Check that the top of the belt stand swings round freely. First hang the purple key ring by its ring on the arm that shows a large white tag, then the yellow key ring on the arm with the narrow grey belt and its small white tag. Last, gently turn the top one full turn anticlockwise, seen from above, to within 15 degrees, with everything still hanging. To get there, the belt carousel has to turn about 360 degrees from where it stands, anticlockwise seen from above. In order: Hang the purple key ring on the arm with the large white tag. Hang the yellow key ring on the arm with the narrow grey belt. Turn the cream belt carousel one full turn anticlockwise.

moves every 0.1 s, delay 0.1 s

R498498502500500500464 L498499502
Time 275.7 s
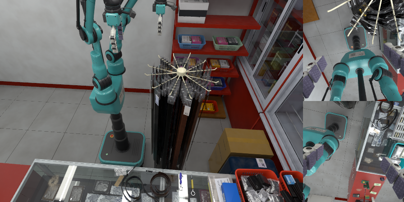C546 R460606449500600500492500400116e413613496 L513622525500600500492500400116e447620568

R500500500500501500500 L498498502500501500500
R503503495500503500500 L497498502499502499500
R509510487500507500500 L494498503498505498500
R515517477500511500500 L492498504498508498500
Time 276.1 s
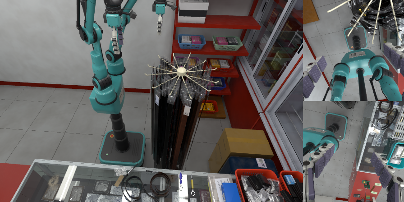C546 R461607447500600500489500401080e413613496 L513622525500600500490500400116e446620568

R521523468500515499500 L489496505497511497500
R526528460499518499500 L488496505496514496500
R530531456499520499500 L487496505496515496500
R531532454499521500500 L487496506496515495500
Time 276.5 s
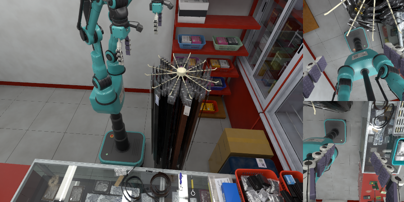C546 R469617435500600500471500404080e414613494 L509621526504600495476496403116e439617573

R531533456500521500500 L486495506496515495500
R531534458500520499500 L486495506495515495500
R532537462499519499500 L486495506495515496500
R533540467499519499500 L486496506495515496500
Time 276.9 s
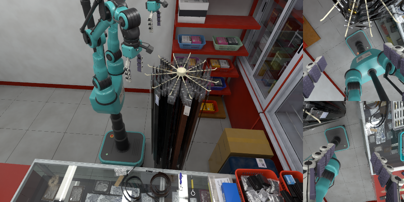C546 R481629419500600501447501415080e420614487 L505620527508599489458493410116e430614579

R534543473499518499500 L486496507496516496500
R536545478499517499500 L487496506496516496500
R537547480499516499500 L487495506496515495500
R537547480500516499500 L486495506496515495500
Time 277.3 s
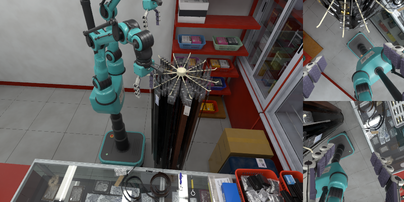C546 R494646408500600500430500429080e425615482 L501619529510598482440492420116e423613584

R536548480500516499500 L486496506496515496500
R536548480500516499500 L486496505496515496500
R537548481499515500500 L486496505495515496500
R537547481499516500500 L486496506495516496500
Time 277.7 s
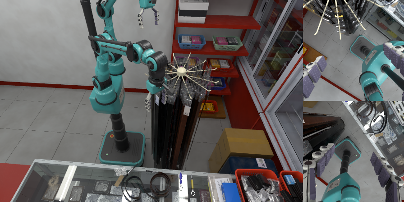C546 R507664400501600500417501444080e432618476 L496618530512596475426492433116e416613588

R537547481500516499500 L486496507495516496500
R537547481500516499500 L486496507496515495500
R536548480500516499500 L486495506496515495500
R536548480499516499500 L485495505496515496500
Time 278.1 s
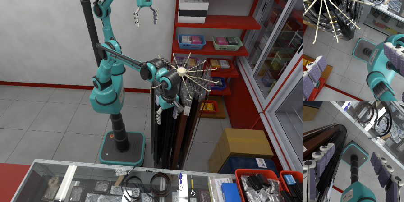C546 R521682393501600500408501462080e442624468 L492617532511594467414493449116e410613591

R536548480499516499500 L485496505496515496500
R537548481499516499500 L486496506496515496500
R537548481500516499500 L486496507496516496500
R537547480500515499500 L486496506495516496500
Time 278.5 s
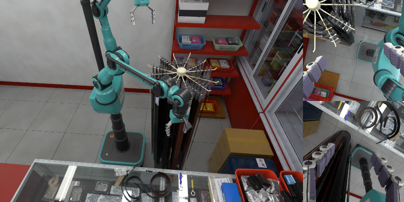C546 R535700385501600499402501481080e453634459 L487616533509592461406495467116e405614592

R535545481500515499500 L487496505496515496500
R531541483499513499500 L488496505496513496500
R524532487499511499500 L489497505497510497500
R516521492499507499500 L491497504498507498500
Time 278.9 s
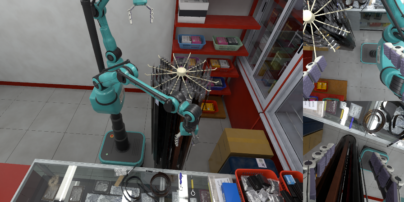C546 R548717378501600499400501499080e465650450 L484615534506589455401499485116e401615593

R508511497500504499500 L494498504499504499500
R503503500
R500499501500501500500
hold
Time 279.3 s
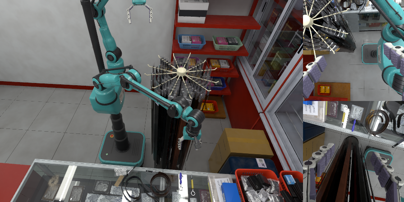C546 R551721376501600499400501504080e469658447 L482615535505588453401500490116e399615593

hold
hold
hold
hold
R498496503 L497498503
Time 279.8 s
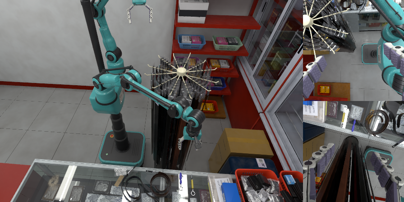C546 R551721376501600499400501505080e469658447 L482615535505588453401500490116e399615593

R497495503 L496497504
hold
R498497502
hold
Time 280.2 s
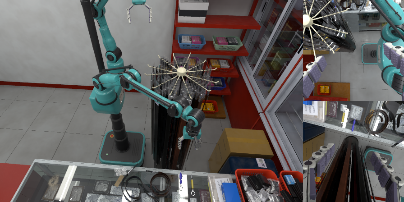C546 R551721377501600499400501505080e469657448 L481614535505588453401500489116e399615593

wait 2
R499499502 L499501502
R498502502e501507499 L498504502e502504499
R498507502e501512499 L498508502e502509499
R498512501e501518499 L498512502e503514499
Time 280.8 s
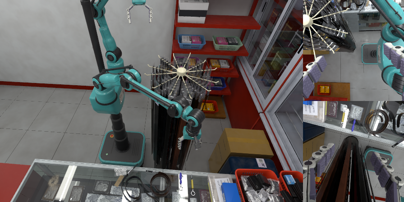C546 R551721377501600499400501505080e469658448 L482615535505588453401500490116e399615593

R499516501e502523499 L499516502e503518499
R499520501e502525499 L499520502e502521499
R499524502e501526499 L499525502e500523500
R499526502e501526500 L498527502e498524501
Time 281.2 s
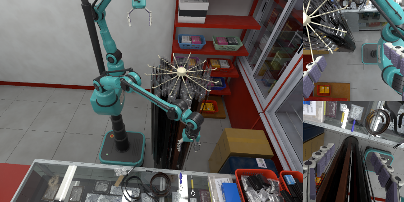C546 R551727376501600499400501505080e469664448 L482621535505588453401500489116e399621593

R499523502e501526499 L498525502e500524500
R498521502e501526499 L498522502e502523500
R498522502e501526499 L498522502e502524499
R499523501e501527499 L498523502e502524499
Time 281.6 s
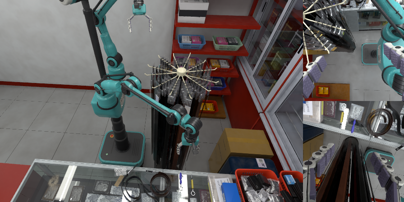C546 R551737377501600499400501505080e469672448 L482631535505588453401500489116e398630593

R499522501e502527499 L498522502e502523499
R499520501e501526499 L499521502e502523499
R498519502e501526499 L499520502e503523499
R499521502e501527499 L498522502e503524499
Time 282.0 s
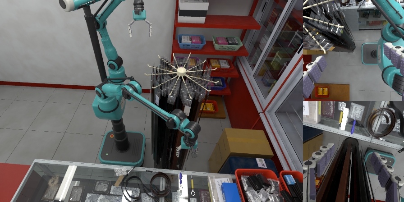C546 R551746377501600499400501505080e469680448 L482639535505588453401500490116e398638594

R499521502e501527499 L498523502e502524499
R499521501e501527499 L498523502e502524500
R499521501e501526499 L499522502e502523499
R499520501e501525499 L499520502e503522499
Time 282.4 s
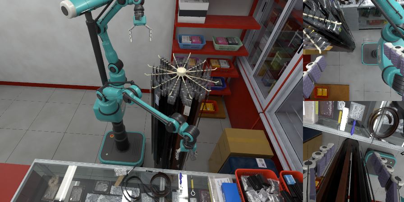C546 R551754377501600499400501505080e469689448 L481648535505588453401500490116e398647594

R499520502e501524500 L499520502e502522499
R498520502e501524500 L498521502e502522499
R498519502e501525500 L498520502e503523499
R498519501e501526499 L498521501e503523499
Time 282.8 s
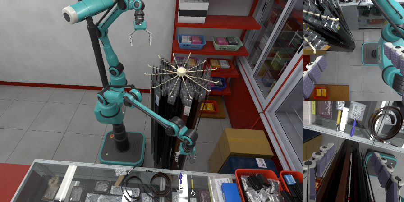C546 R551762377501600499400501505080e469697448 L482655535505588453401500489116e398655593

R499520501e501527499 L499521501e503523499
R499521501e501527499 L499522501e502523499
R499522501e501526499 L499522502e502524499
R499521502e501526500 L498522502e502523499
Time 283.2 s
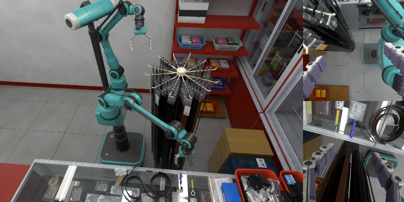C546 R551770377501600499400501505080e469705448 L482664535505588453401500490116e398663593

R499521502e501526500 L498521502e502523499
R499520502e501526500 L498521502e503523499
R499521501e501526499 L499522502e502523499
R499521501e501526499 L499522502e502523499
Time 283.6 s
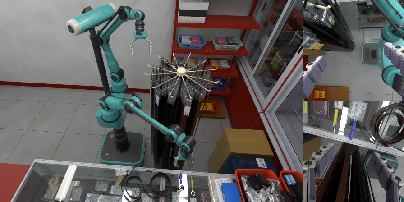C546 R551778377501600499400501505080e469713448 L481672535505588453401500490116e398671593

R499521501e501526499 L499522502e502523499
R499520501e501525500 L498521502e503523499
R499520501e501524500 L498521502e502522499
R499518501e501523500 L498519501e503521499
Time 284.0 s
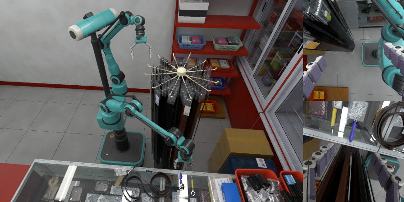C546 R551787377501600499400501505080e469721448 L482680535505588453401500489116e398679593

R498518502e501523500 L499519501e503521499
R498519502e500524500 L499520501e504523499
R499521501e501526500 L499521502e503524499
R499521501e501526499 L498521502e502523499
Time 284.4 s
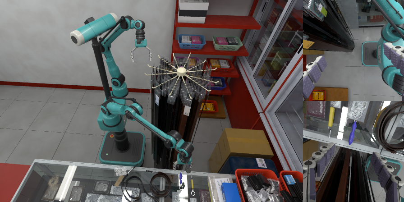C546 R551794377501600499400501505080e469729448 L482688535505588453401500490116e398687593

R499520501e501525499 L499521502e502523499
R499519501e501525500 L499520502e503523499
R499516501e501525500 L499517502e505522498
R499513501e501523500 L498513502e506520498
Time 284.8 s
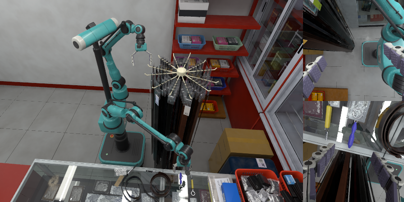C546 R551802377501600499400501505080e469737448 L482696535505588453401500489116e398695593

R499508502e501517500 L498509501e505514498
Re501510500 Le503508499
hold
L499500502
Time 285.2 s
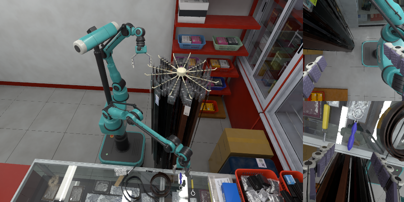C546 R551806377501600499400501505080e469743448 L481700535505588453401500490116e399701593

R499499501
hold
hold
R500504500499500499460
R500512500499501499460
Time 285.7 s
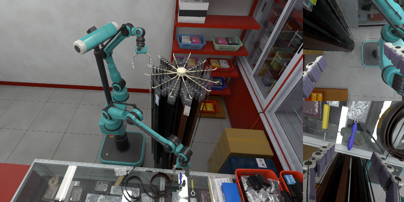C546 R551806377501600499400501505080e469743448 L482700535505588453401500490116e399701593

R502524499499501499460
R503534498499502499470
R504536498
R503532499
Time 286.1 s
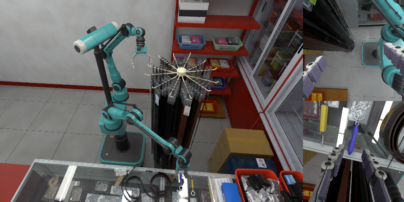C546 R552814376502600498400502506040e469744447 L481700536505588453401500489116e399701593

R501522500500501500500
R500513501
R499505501
hold
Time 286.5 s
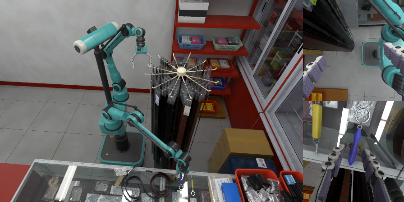C546 R553824375502600498400503507039e470747446 L482700535505588453401500490116e399701593

hold
R499498501500500499461
hold
hold
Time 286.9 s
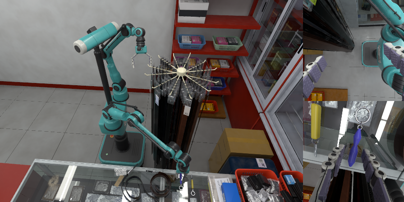C546 R553825375503600498400503507039e470747446 L482700535505588453401500489116e399701593

hold
hold
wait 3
R499493502
R499486502
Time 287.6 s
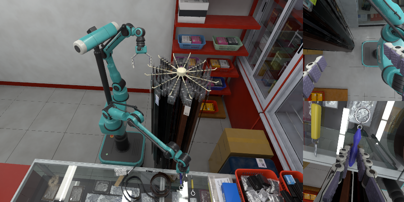C546 R553825375503600498400503507015e470747446 L482700535505588453401500490116e399701593

R498474502
R497463502500498500500
R494455504500495498500
R491451506501492496500
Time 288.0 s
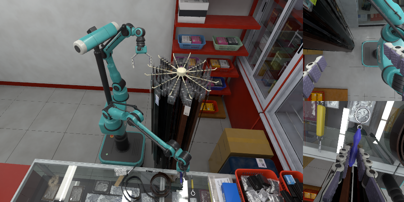C546 R553818376503600498400503507015e469745447 L482700535505588453401500490116e399701593

R487451508502487494500
R483453510503484493500
R481455512502481491500
R479456514502481490500
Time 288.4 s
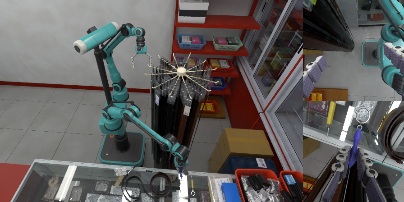C546 R549801378509600501401509493015e463735450 L481700535505588453401500490116e399701593

R478456515501480490500
R477457515501480489500
R478457515500480489500
R477458515500481489500
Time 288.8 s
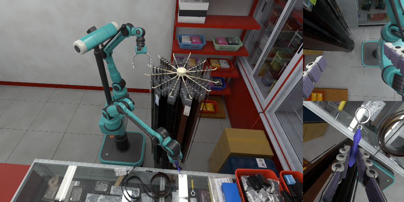C546 R541786383521598506407522469015e453722455 L481700535505588453401500490116e399701593

R477457516499482488500
R477457516499482488500
R477457517498482488500
R477458517497482488500
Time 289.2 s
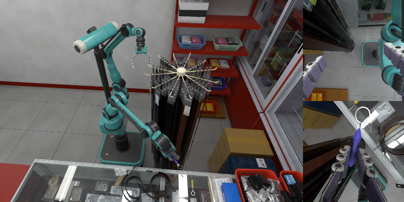C546 R534771388533594512421534449015e442713461 L482700535505588454401500490116e399701593

R477458518497482487500
R477458518497482487500
R476458519497482487500
R476458519497482487500
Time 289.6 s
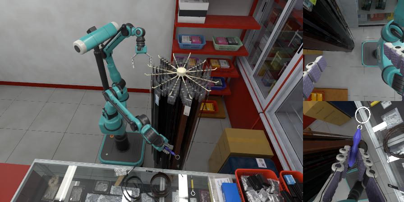C546 R526757393544588517440543432015e433707468 L482700535505588454401500490116e399701593

R476459520496482486500
R476459520496483486500
R476460520496483486500
R476460520496483486500
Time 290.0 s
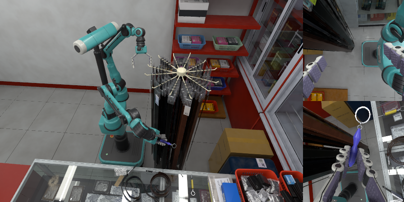C546 R517742400554581523464547419015e426703474 L482700535505588454401500490116e399701593

R476460520496483486500
R476460521495484485500
R476461522495484485500
R476461522495484485500
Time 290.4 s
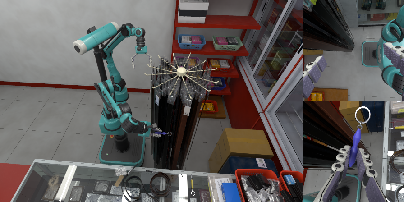C546 R509728407561573531490546412015e420701479 L482700535505588454401500490116e399701593

R476461522495484485500
R477461522494484485500
R477461523494485484500
R478461524494485484500
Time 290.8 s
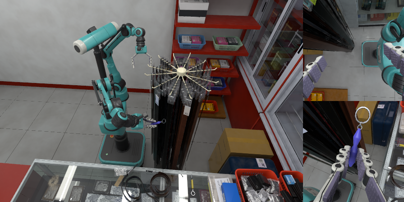C546 R501715414567563539516539409015e417700484 L482700535505588453401500490116e399701593

R478461524494485484500
R479461525493485485500
R480462526493485485500
R481463527493486485500
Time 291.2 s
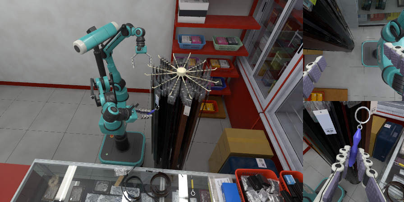C546 R493701422571553547539526412015e414699487 L481700535505588453401500490116e399701593

R483465528493486485500
R485468528493487485500
R491475526494489488500
R497483523496492491500
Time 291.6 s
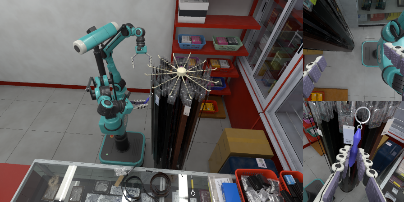C546 R487689431571545554557509418015e413699490 L481700535505588453401500490116e400701593

R502492518498495495500
R504498513
R502500507500499499500
hold
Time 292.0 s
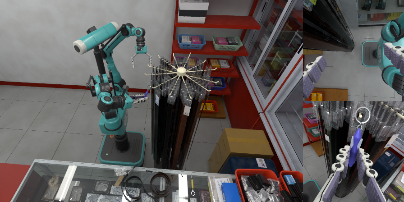C546 R488686438570541558563502422015e412699493 L482700535505588454401500490116e400701593

R499498502
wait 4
R499499501
hold
hold
hold
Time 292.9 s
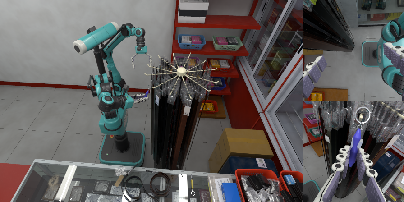C546 R488686438570541558563502423015e412699493 L482700535505588453401500489116e399701593

R500500503
R503502505
R507506508
R510508510
R511510511
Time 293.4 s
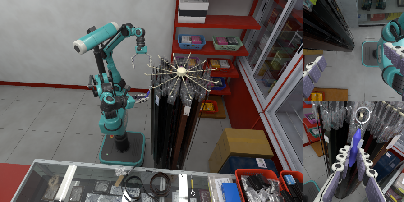C546 R490688440570541558563502423015e412699494 L481700535505588454401500489116e399701593

R511511511500500499500
R510510510
R508509509
R506506507
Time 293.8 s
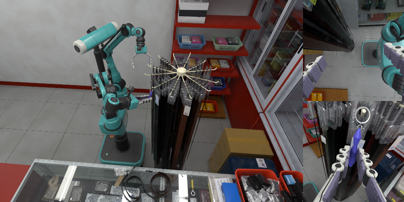C546 R494692443570540559563501423015e410698498 L482700535505588454401500490116e400701593

R503504505
R501501503
hold
hold
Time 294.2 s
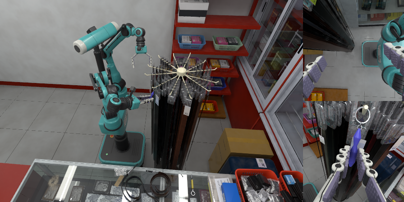C546 R496694444571540558563501423015e410698500 L482700535505588453401500490116e399701593

R499499501500500500531
hold
hold
hold
R498498501
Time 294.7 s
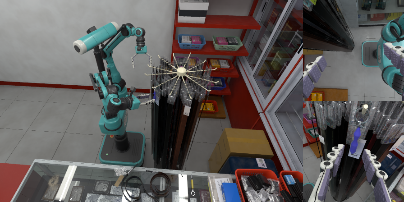C546 R496694444571540558563501423047e410698500 L482700535505588453401500489116e399701593

R495497499
R491496495
R486496488500501501500
R482498481501503502534
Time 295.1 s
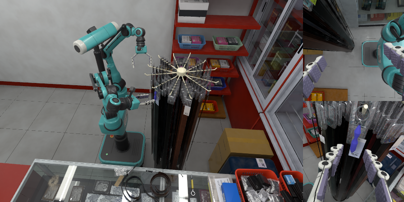C546 R495694444571540558563501423047e410698499 L482700536505588453401500490116e399701593

R484503475502506503500
R490510471504510504500
R499517468506514507500
R506523466507517508500
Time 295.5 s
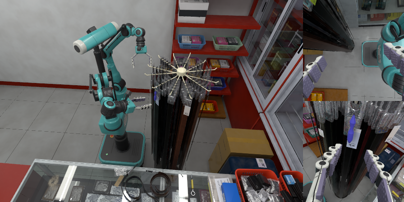C546 R490695435573541555558505419062e411698496 L481700535505588453401500490116e399701593

R509526465508519509500
R510527465508520510500
R510527466508520510500
R511527466508520510500
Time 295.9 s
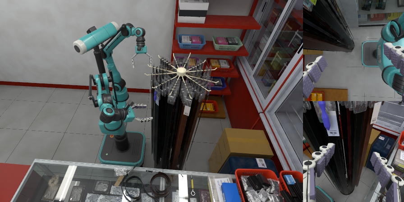C546 R493704422579545542538519409080e412699494 L482700535505588453401500489116e399701593

R511527466508520510500
R511527465507520510500
R510527465507520509500
R510527466507520509500
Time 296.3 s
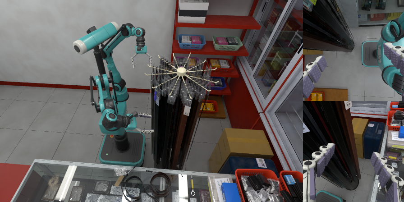C546 R498715409581551528512532406080e412699492 L482700535505588453401500490116e399701593

R511528467508520509500
R513528468508520510500
R517531471508520510500
R522533475508520510500
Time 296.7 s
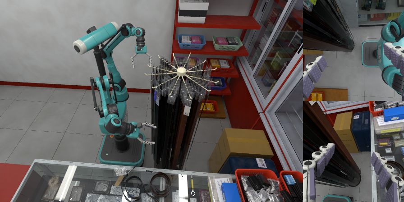C546 R502726397580558514485542410080e414699488 L481700535505588453401500489116e399701593

R528537481508520510500
R533539485507520510500
R535541488507520510500
R536542489507520509500
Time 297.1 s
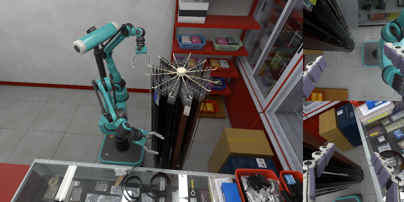C546 R512739388574567501459547422080e417700484 L482700535505588453401500489116e399701593

R536542489508520509500
R537542489508520509500
R537542488508520510500
R537542489508519510500
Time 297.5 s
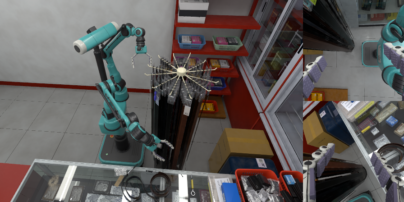C546 R525755384565576491436548440080e424702478 L482700535505588453401500489116e399701593

R536542489508519510500
R536541489508520509500
R536541489508520509500
R536541489508520509500
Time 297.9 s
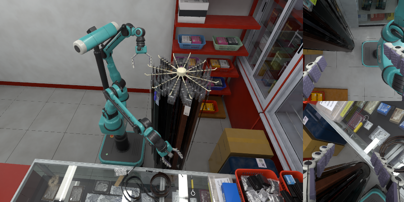C546 R539771379552584485418544462080e436707469 L482700535505588453401500489116e399701593

R536542489508520510500
R536542489508519509500
R535542488507518509500
R533542488507516508500
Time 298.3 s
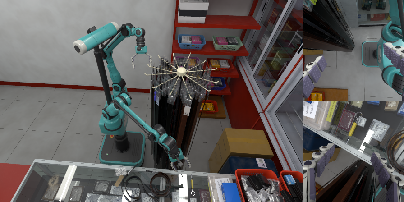C546 R552787375537591484407536488080e451719459 L482700535505588453401500489116e399701593

R528539488505513506500
R522534489503509504500
R514525491502505502500
R508515494
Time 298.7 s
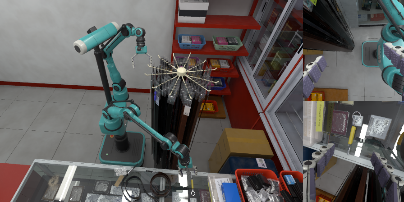C546 R563802370526595485404527507080e465736450 L482700535505588453401500489116e399701593

R504507497
hold
hold
hold
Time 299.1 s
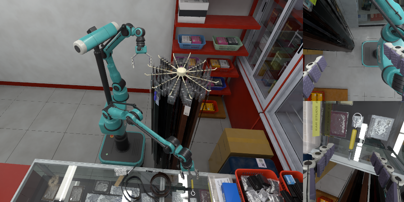C546 R566807368525596485404527509081e468743448 L481700535505588453401500489116e399701593

hold
hold
hold
R499497501
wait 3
R500503500499500500460
R503510499499500499460
R507521498499500499460
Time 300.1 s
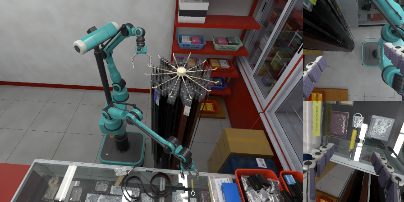C546 R566807368525596485404527509080e468743448 L482700535505588453401500490116e399701593

R509530496499500499460
R510532496499500500476
R508529496
R505520498
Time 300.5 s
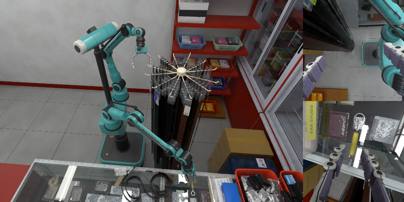C546 R569817366526595484404528508034e471748446 L482700535505588453401500489116e399701593

R502511499
hold
hold
R499498501
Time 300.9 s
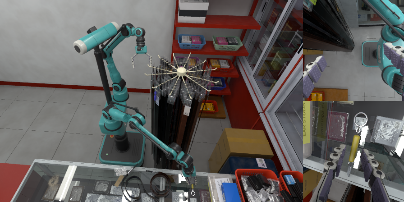C546 R571823365526595484404528508034e473753445 L482700535505588453401500490116e399701593

R499498501500500500466
hold
R499498501
hold
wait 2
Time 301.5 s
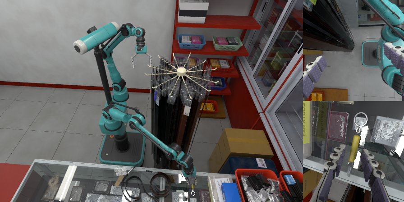C546 R571823365526595484404527508030e473753445 L482700535505588453401500490116e399701593

hold
hold
hold
hold
R499493502
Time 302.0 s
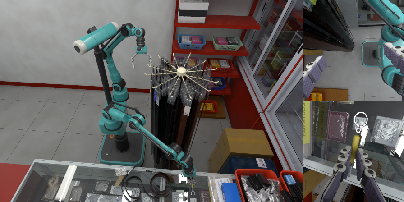C546 R571823365526595484404528508011e473753445 L482700535505588453401500490116e399701593

R497486502
R495474504
R491463506500498499500
R486452509501494499500
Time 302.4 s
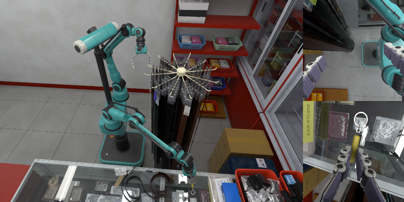C546 R570818366526595484404527508011e472751445 L482700535505588454401500490116e399701593

R480447512501490499500
R473446516502486498500
R468448520502482497500
R463449522502479496500
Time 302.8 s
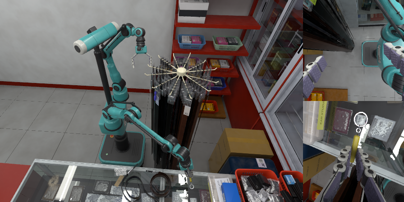C546 R563800370529595489404529496011e466738448 L482700535505588454401500490116e399701593

R461450524501478496500
R459451525500478496500
R459452526499479496500
R459452526499479495500
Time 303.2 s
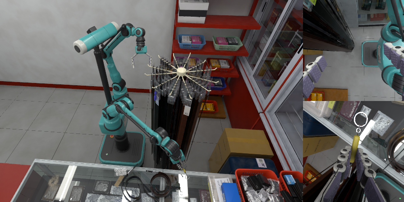C546 R549783378536593498411534471011e453722455 L481700535505588454401500490116e399701593

R458452526498479494500
R458452526497479494500
R458453527496480493500
R459453527496481493500
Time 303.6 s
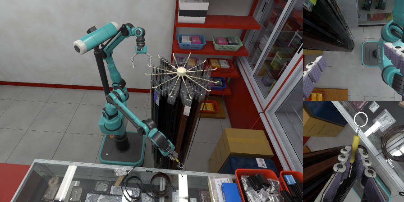C546 R534766387542590506424539448011e440710464 L481700535505588454401500490116e399701593

R459453529496481492500
R459453529496481491500
R460454530495481491500
R460455531495481490500
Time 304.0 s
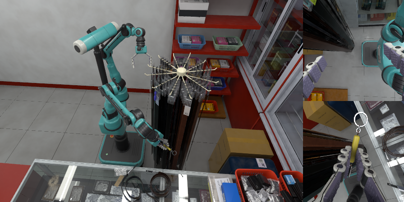C546 R520750397550586512442543430011e427703475 L482700535505588454401500490116e399701593

R459455532495481490500
R459456532496481490500
R458456532496481490500
R458457532496481489500
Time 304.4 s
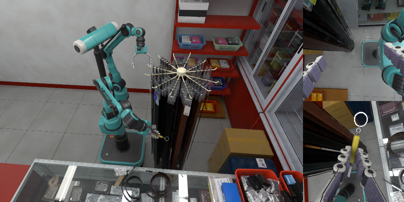C546 R506734408556581519466543417011e418700486 L481700535505588454401500490116e399701593

R458457532495481489500
R459457533495481489500
R459458534494481489500
R461458534494481489500
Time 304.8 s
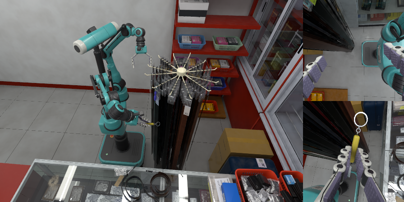C546 R491719419562574527492540409011e412698495 L481700535505588454401500490116e400701593

R462458535494481489500
R465458537494481489500
R469458539494481488500
R473457541493482488500
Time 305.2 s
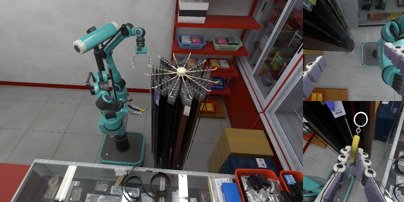C546 R478705431564568536518532407011e409699502 L482700535505588454401500490116e400701593

R477457543493482488500
R482457545492482488500
R486457547492483487500
R490460548492484487500
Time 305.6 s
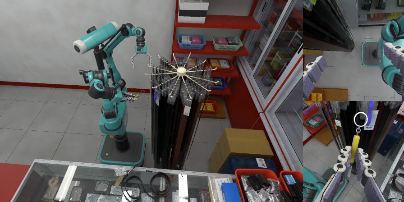C546 R470690446565562543542518411011e409699506 L482700536505588454401500490116e400701593

R494464548492485488500
R499473544493488490500
R503483537495491492500
R505492525
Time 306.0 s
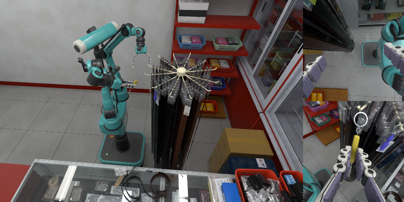C546 R469678462566558548558503418011e407699511 L481700536505588454401500490116e400701593

R505498515499497497500
R503500507
hold
hold
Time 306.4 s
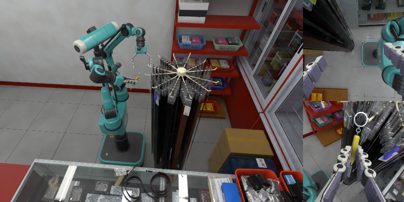C546 R471678468566556550561499421011e406700514 L482700536505588453401500490116e400701593

R499499500
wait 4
R498500501
hold
hold
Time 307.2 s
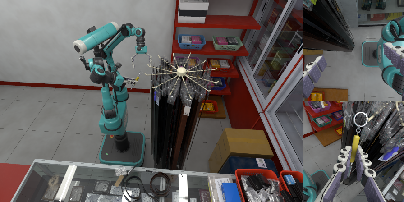C546 R471678468566556550561499421011e406700515 L482700536505588453401500489116e400701593

hold
R501499500
R505501501
R510503501
R514505502
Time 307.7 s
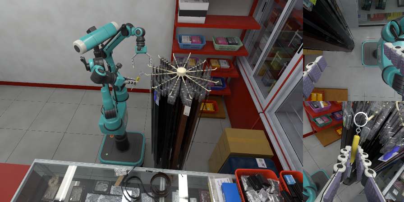C546 R472679468566556550561499421011e405700515 L481700536505588453401500489116e400701593

R516507502501500500500
R516509502
R514509502
R512508502
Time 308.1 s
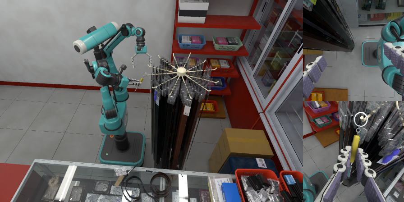C546 R478682468566556551561500421011e404700515 L482700536505588453401500489116e400701593

R508505502
R505503502
hold
hold
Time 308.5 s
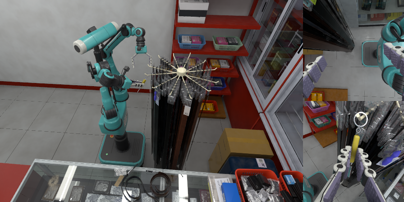C546 R482684468566556551561500421011e402701516 L482700536505588453401500489116e400701593

hold
R499499501500500500535
hold
hold
hold
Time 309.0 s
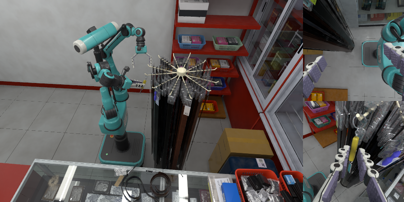C546 R482685469566556551561500421029e402701516 L482700536505588453401500489116e400701593

hold
hold
R497498499
R494497497
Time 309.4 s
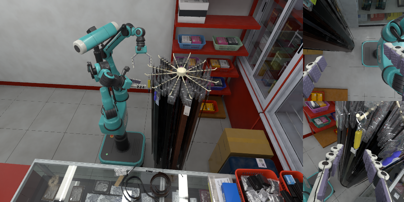C546 R482685469566556551561500421046e402701516 L482700536505588453401500490116e400701593

R488495494
R482494489
R476493486500500500540
R472493485500500500540
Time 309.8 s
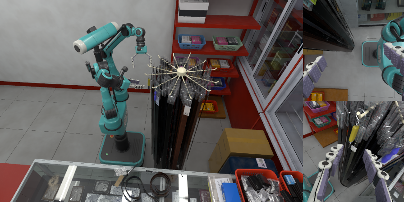C546 R479683466566556551561500421046e403700515 L482700536505588453401500490116e400701593

R474494487500500501540
R479496491500500501540
R486497495499500500540
R492498499499500500540
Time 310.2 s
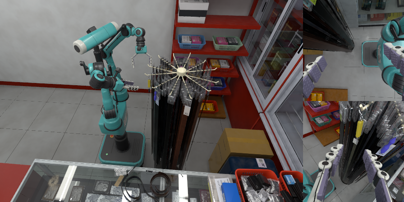C546 R470682461566556551561500420046e407700513 L481700536505588453401500490116e400701593

R496499501500499500540
R498499501500499500540
hold
hold
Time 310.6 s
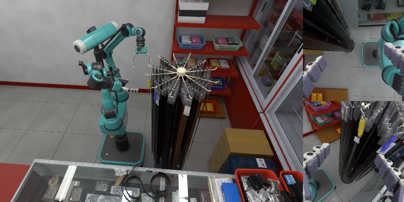C546 R469682461566556551561500421104e407700513 L482700536505588453401500490116e400701593

hold
hold
hold
hold
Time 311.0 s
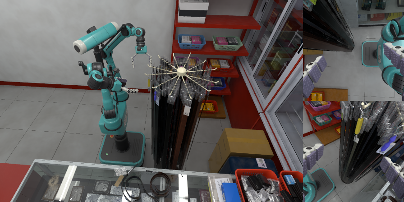C546 R469682461566556551561500421116e407700513 L482700536505588453401500490116e400701593

hold
R499497501 L498497501
R499494501e500496500 L498494501e500496500
R499489501e500491500 L499489501e500491500
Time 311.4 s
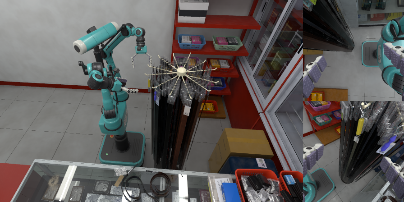C546 R469682461566556551561500421116e407700512 L481700536505588453401500490116e400701593

R498485501e500486501 L499485501e499486500
R498481501e500482501 L499481501e499482500
R498477501e500478501 L498477501e499478500
R499473501e500475500 L498473501e500475500
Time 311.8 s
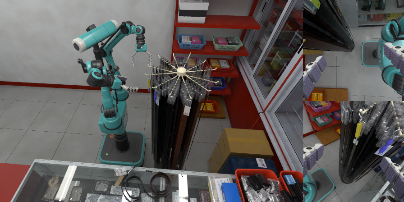C546 R469677461566556551561500421116e407696512 L482695536505588453401500490116e400696593

R499469501e500474498 L498470501e502474499
R499469501e501474497 L499469501e503474499
R498470501e500475498 L499470501e503474499
R498473501e500475500 L499472501e501475500
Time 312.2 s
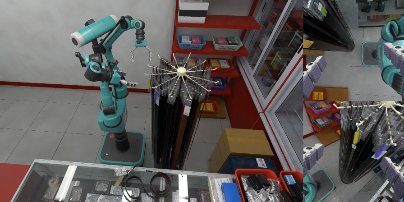C546 R469667461566556551561500421116e407686511 L481685536505588453401500490116e401687593

R498474501e500475501 L499474501e500475500
R499474502e500475501 L499474501e499475500
R499473502e500475500 L499474501e499475500
R499474501e500475501 L498475501e499475500
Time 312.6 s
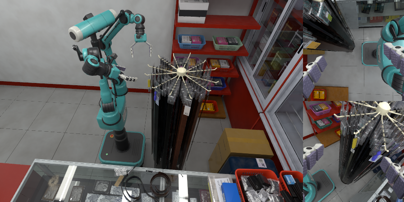C546 R469658461566556551561500421116e407677511 L482676536505588453401500490116e401678592

R498473501e500475500 L498474501e499475500
R498474501e500475501 L498474500e499475500
R498473501e500475500 L499473500e501475500
R499474501e500475500 L499474501e500475500
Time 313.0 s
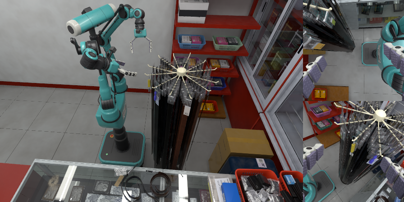C546 R469649461566556551561500421116e407668511 L481667536505588453401500490116e401669592

R499474501e500475501 L499474501e499475500
R499475501e500475501 L498475501e498475500
R498473501e500475500 L498473501e499475500
R498473501e500475500 L498474501e500475500
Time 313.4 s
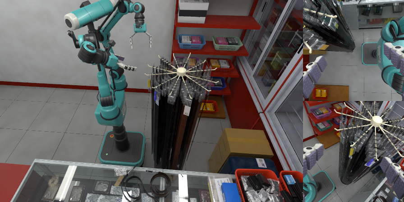C546 R469640461566556551561500421116e407659511 L482658535505588453401500490116e401660592

R498474501e500475501 L499474501e499475500
R499474501e500475501 L499474501e500475500
R499474501e500475501 L499474501e499475500
R498473501e500475500 L498473501e500475500
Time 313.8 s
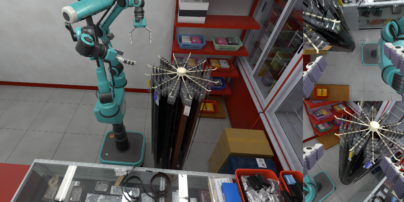C546 R469631461566556551561500421116e407650511 L482649535505588453401500490116e401651592

R498474501e500475501 L498474501e499475500
R498474501e500475501 L498474501e499475500
R498474501e500475501 L499474501e499475500
R499473501e500475500 L499474501e500475500
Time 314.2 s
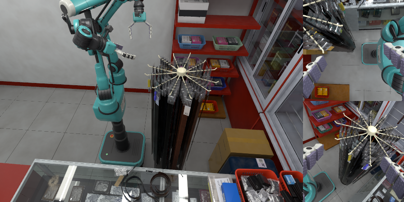C546 R469622460566556551561500421116e407641511 L481640535505588453401500490116e401642592

R499474501e500475501 L499474501e499475500
R499473501e500475501 L498474501e499475500
R498474502e500475501 L498473501e499475500
R498474502e500475501 L498474502e499475500
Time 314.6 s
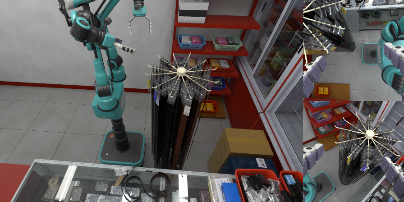C546 R469613460566556551561500421116e407632511 L482631535505588453401500490116e401633592

R498473502e500475501 L498473502e500475500
R498473501e500475500 L498474501e500475500
R498474501e500475500 L498474501e500475500
R498476501e500475502 L499476501e498475501
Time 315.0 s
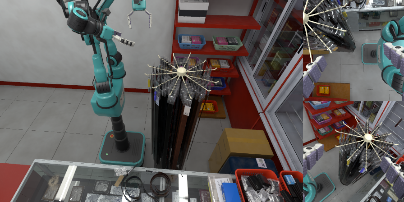C546 R469604461566556551561500421116e407623511 L481622536505588453401500489116e401624592

R498479501e499475505 L499479501e495476502
R498484501e499480504 L498484501e495481502
R498488501e499487503 L498488501e497487501
hold
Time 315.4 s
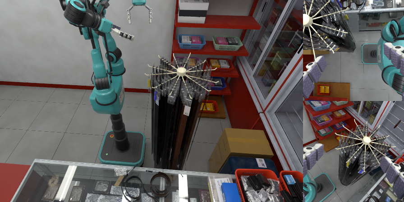C546 R469597461566556551561500421116e407615512 L482615535505588453401500490116e400616593

hold
hold
L502501498501506497460
L507505495504514493460
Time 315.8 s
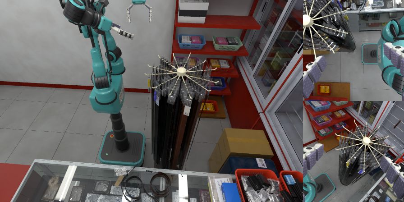C546 R469595461566556551561500421116e407613513 L482614535505588453401500490116e400614593

L516512489507527488460
R499498501 L525519483510537484500
L534526477512545482460
L540530473513549481460
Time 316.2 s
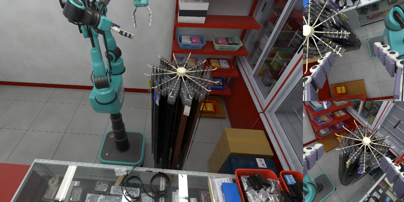C546 R468595461566556551561500421116e407613512 L487618532504591459402512518077e405613592

L542532471513551483460
L542533471513551485475
L542533471513550487500
L541533472513550489500
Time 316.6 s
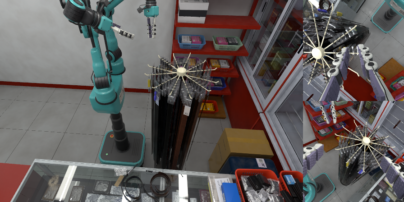C546 R469595460566556550561500421116e407613512 L502630522502596473436522573021e419612586

L542533472513549491500
L542533472512549493500
L542533472511547496500
L541534473510543497500
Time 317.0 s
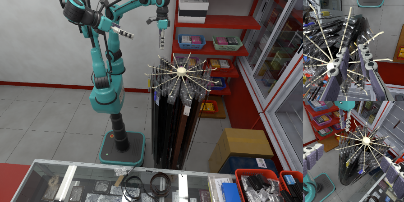C546 R469595460566556550561500421116e407613513 L518642511501599488493512599021e435615575

L538535475508534498500
L534536478506524499500
L527535483
L520534488501505500500
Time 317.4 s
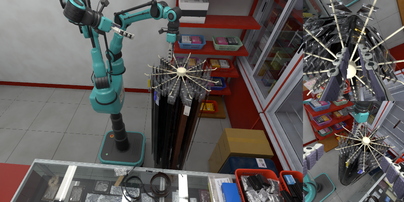C546 R469595460566556551561500421116e407613513 L532655501500600499537501593021e450622562

L511529494
L505524498
L500517500
L499510501
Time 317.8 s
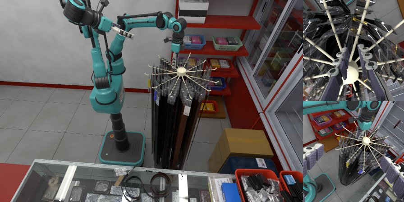C546 R469595460566556551561500421116e407613513 L538667497499600500541500591021e454625560

L498504501
hold
hold
hold
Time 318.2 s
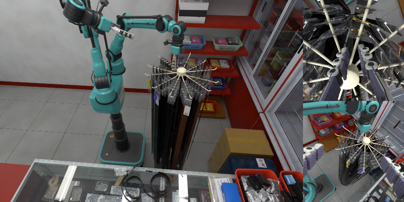C546 R469595460566556551561500421116e407613513 L538670497500600500541500591021e454624560

L499498502
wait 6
L498499502500500499500
L497499502
L495499500500500499497
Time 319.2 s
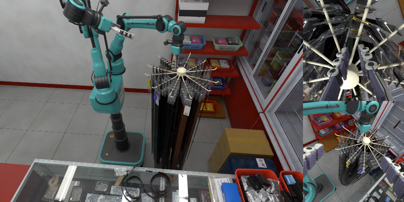C546 R469595460566556551561500421116e407613513 L538670497500600500541500591021e453624560

L494499499500501500500
L493499497
L492498495
L491498493
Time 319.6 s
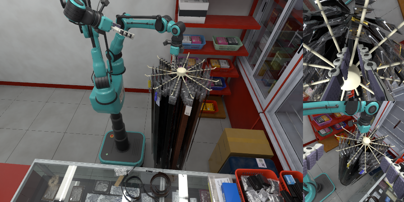C546 R469595461566556551561500421116e407613513 L537671497500600500542500591019e452624560

L490498491500499500500
L490498489500497500500
L490498487499492500500
L490498485499487500500
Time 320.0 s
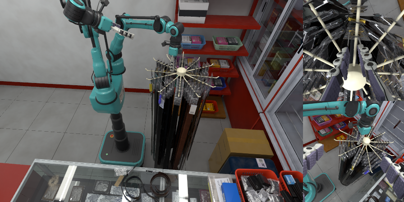C546 R469595461566556551561500421116e407613512 L535671494501600501540499592019e452624559

L491499483499481500500
L492499481499476500500
L494499478499470500500
L496499477499465500500
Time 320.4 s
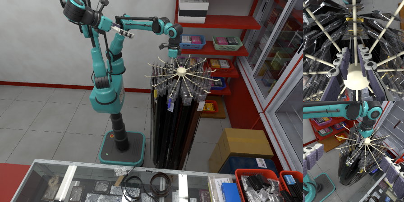C546 R469595461566556551561500421116e407613512 L533671489501600500517500599019e452625557

L499499475499461500500
L502499474499458500500
L506499474498455500500
L510499474497453499500
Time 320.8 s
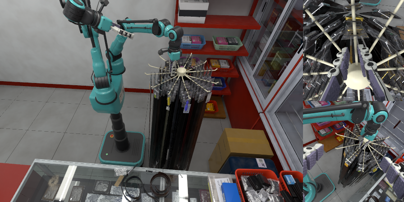C546 R468595461566556550561500421116e407613512 L533670481500600500470500595019e456629552

L514499476494451497500
L517500478492449495500
L520500481489449494500
L523499485488449495500
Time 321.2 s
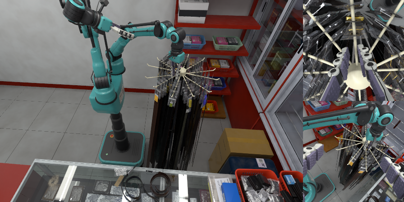C546 R468595460566556551561500421116e407613512 L538671472505600495421507561019e460634546

L526499490487449496500
L528498494487449498500
L530498500487450499500
L530498505486450501500
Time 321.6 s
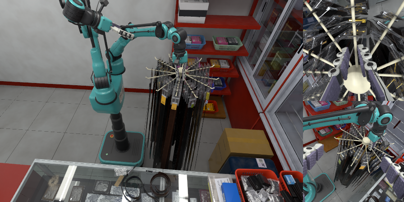C546 R468595460566556551561500421116e407613512 L546671468515598487401515503019e461635546

L529497511487450502500
L528497516487449504500
L525497520488449505500
L522497523488449506500
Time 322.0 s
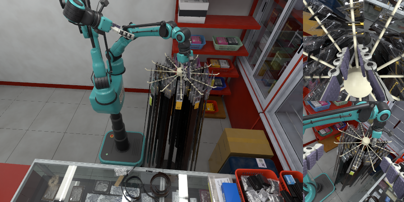C546 R469595460566556551561500421116e407613513 L556671471521596483418507443019e464635548

L518498527489449507500
L513498529490449509500
L509498530492449510500
L504499531493450511500
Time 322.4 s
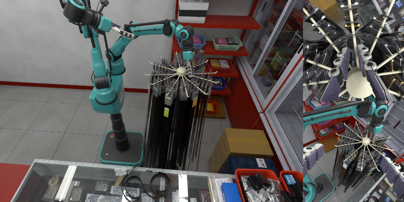C546 R469595460566556551561500421116e407613513 L563671480522596484468492406018e465635551

L500499530494451511500
L496499530495451512500
L491499528497451512500
L487498527499450512500
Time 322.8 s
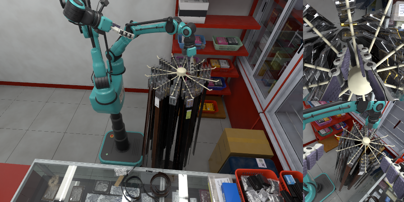C546 R469595460566556551561500421116e407613513 L563671490517598489529484406018e467634554

L483498523500451512500
L480498520501452512500
L478498516502454511500
L477498513503455509500
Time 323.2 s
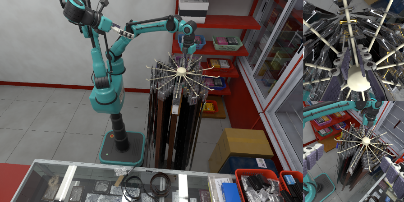C546 R469595460566556551561500421116e407613513 L558671498506600496579493440018e467634555

L477498510502458506500
L478498507501460503500
L478498505500463501500
L479498502500466500500
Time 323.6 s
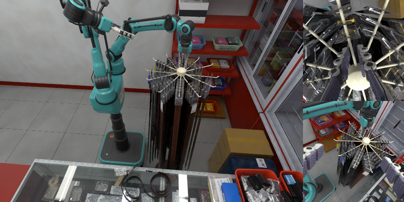C546 R469595460566556551561500421116e407613513 L551671501501600500599499487018e463631557

L480498500500469500500
L483498499500471500500
L485498498500474500500
L488499498500476500500
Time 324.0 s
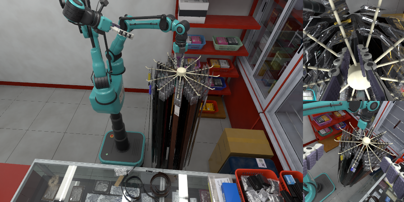C546 R468595460566556551561500421116e407613512 L543670500501600500597500525019e457626560

L490499498500480500500
L491499498500483500500
L492498498500486500500
L493498499500489500500
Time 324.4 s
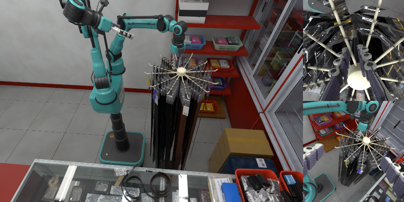C546 R469595460566556551561500421116e407613513 L540671498500600500588500548018e454625560

L494498499500492500500
L495498500500495500500
L497498501500497500500
L498498501500498500500
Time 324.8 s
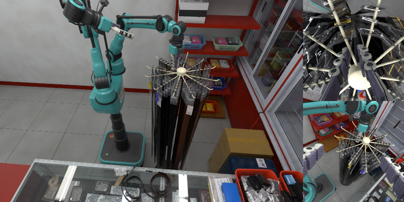C546 R469595460566556551561500421116e407613513 L538671497500600500582500557018e453624560

hold
hold
hold
hold
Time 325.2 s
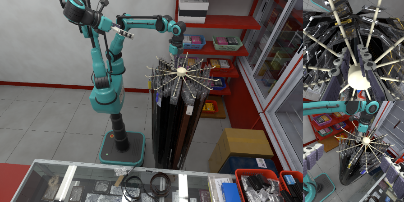C546 R469595460566556551561500421116e407613513 L538670497500600500581500558018e453624560

hold
L498498502
L498495502
L498491502
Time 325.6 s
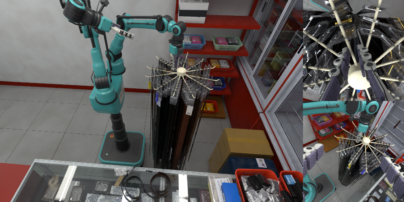C546 R469595460566556551561500421116e407613513 L538670497500600500581500558018e453624560

L498482502
L498473502
L495464504
L491459507500500499540
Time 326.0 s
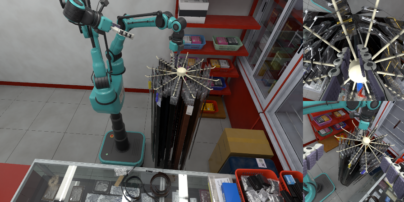C546 R469595460566556551561500421116e407613513 L538664497500600500581500558018e454625559

L484458512500500499540
L477460517500500500540
L472465521500500500540
L471471523500500500540
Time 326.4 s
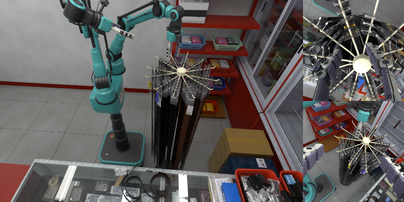C546 R469595460566556551561500421116e407613513 L532650501500600500581500558058e455625559

L476479519500500500540
L484486513500500500538
L492492507
hold
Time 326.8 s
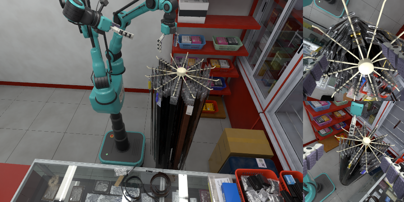C546 R468595461566556551561500421116e407613512 L525643507501600500581499558115e448621564

hold
hold
hold
hold
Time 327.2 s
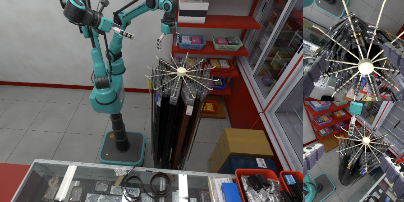C546 R469595460566556551561500421116e407613512 L525643507500600500581499558116e448620564

hold
L498499502
hold
hold
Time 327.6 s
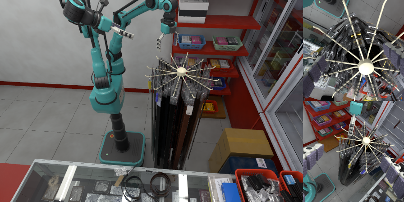C546 R469595460566556551561500421116e407613513 L525643507500600500581499558116e448620564

hold
hold
hold
hold
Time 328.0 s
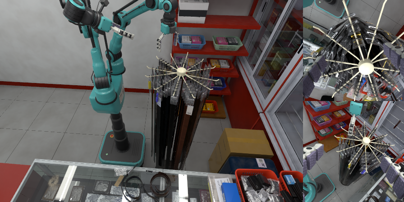C546 R469595460566556551561500421116e407613512 L525643507500600500581499558116e447620564

hold
hold
hold
hold
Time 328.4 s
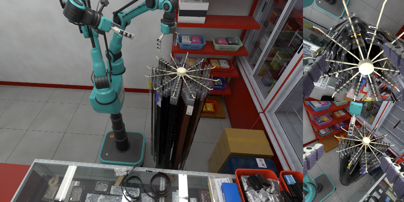C546 R469595460566556551561500421116e407613512 L525643507500600500581500558116e447620564

hold
hold
hold
hold
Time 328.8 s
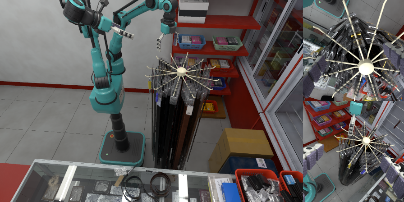C546 R469595460566556551561500421116e407613512 L525643507500600500581499558116e447620564

hold
hold
hold
hold
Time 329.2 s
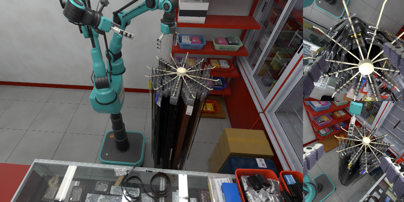C546 R469595460566556551561500421116e407613512 L525643507500600500581500558116e447620564

hold
hold
hold
hold
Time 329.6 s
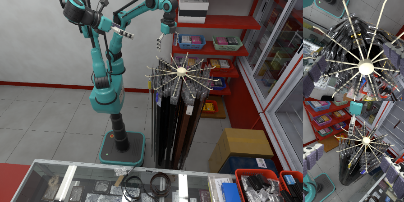C546 R469595460566556551561500421116e407613512 L525643507500600500581500558116e447620564

hold
hold
hold
hold
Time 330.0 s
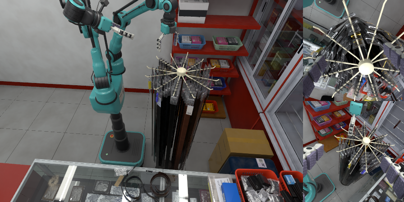C546 R469595460566556551561500421116e407613512 L525643507500600500581500558116e447620564

done
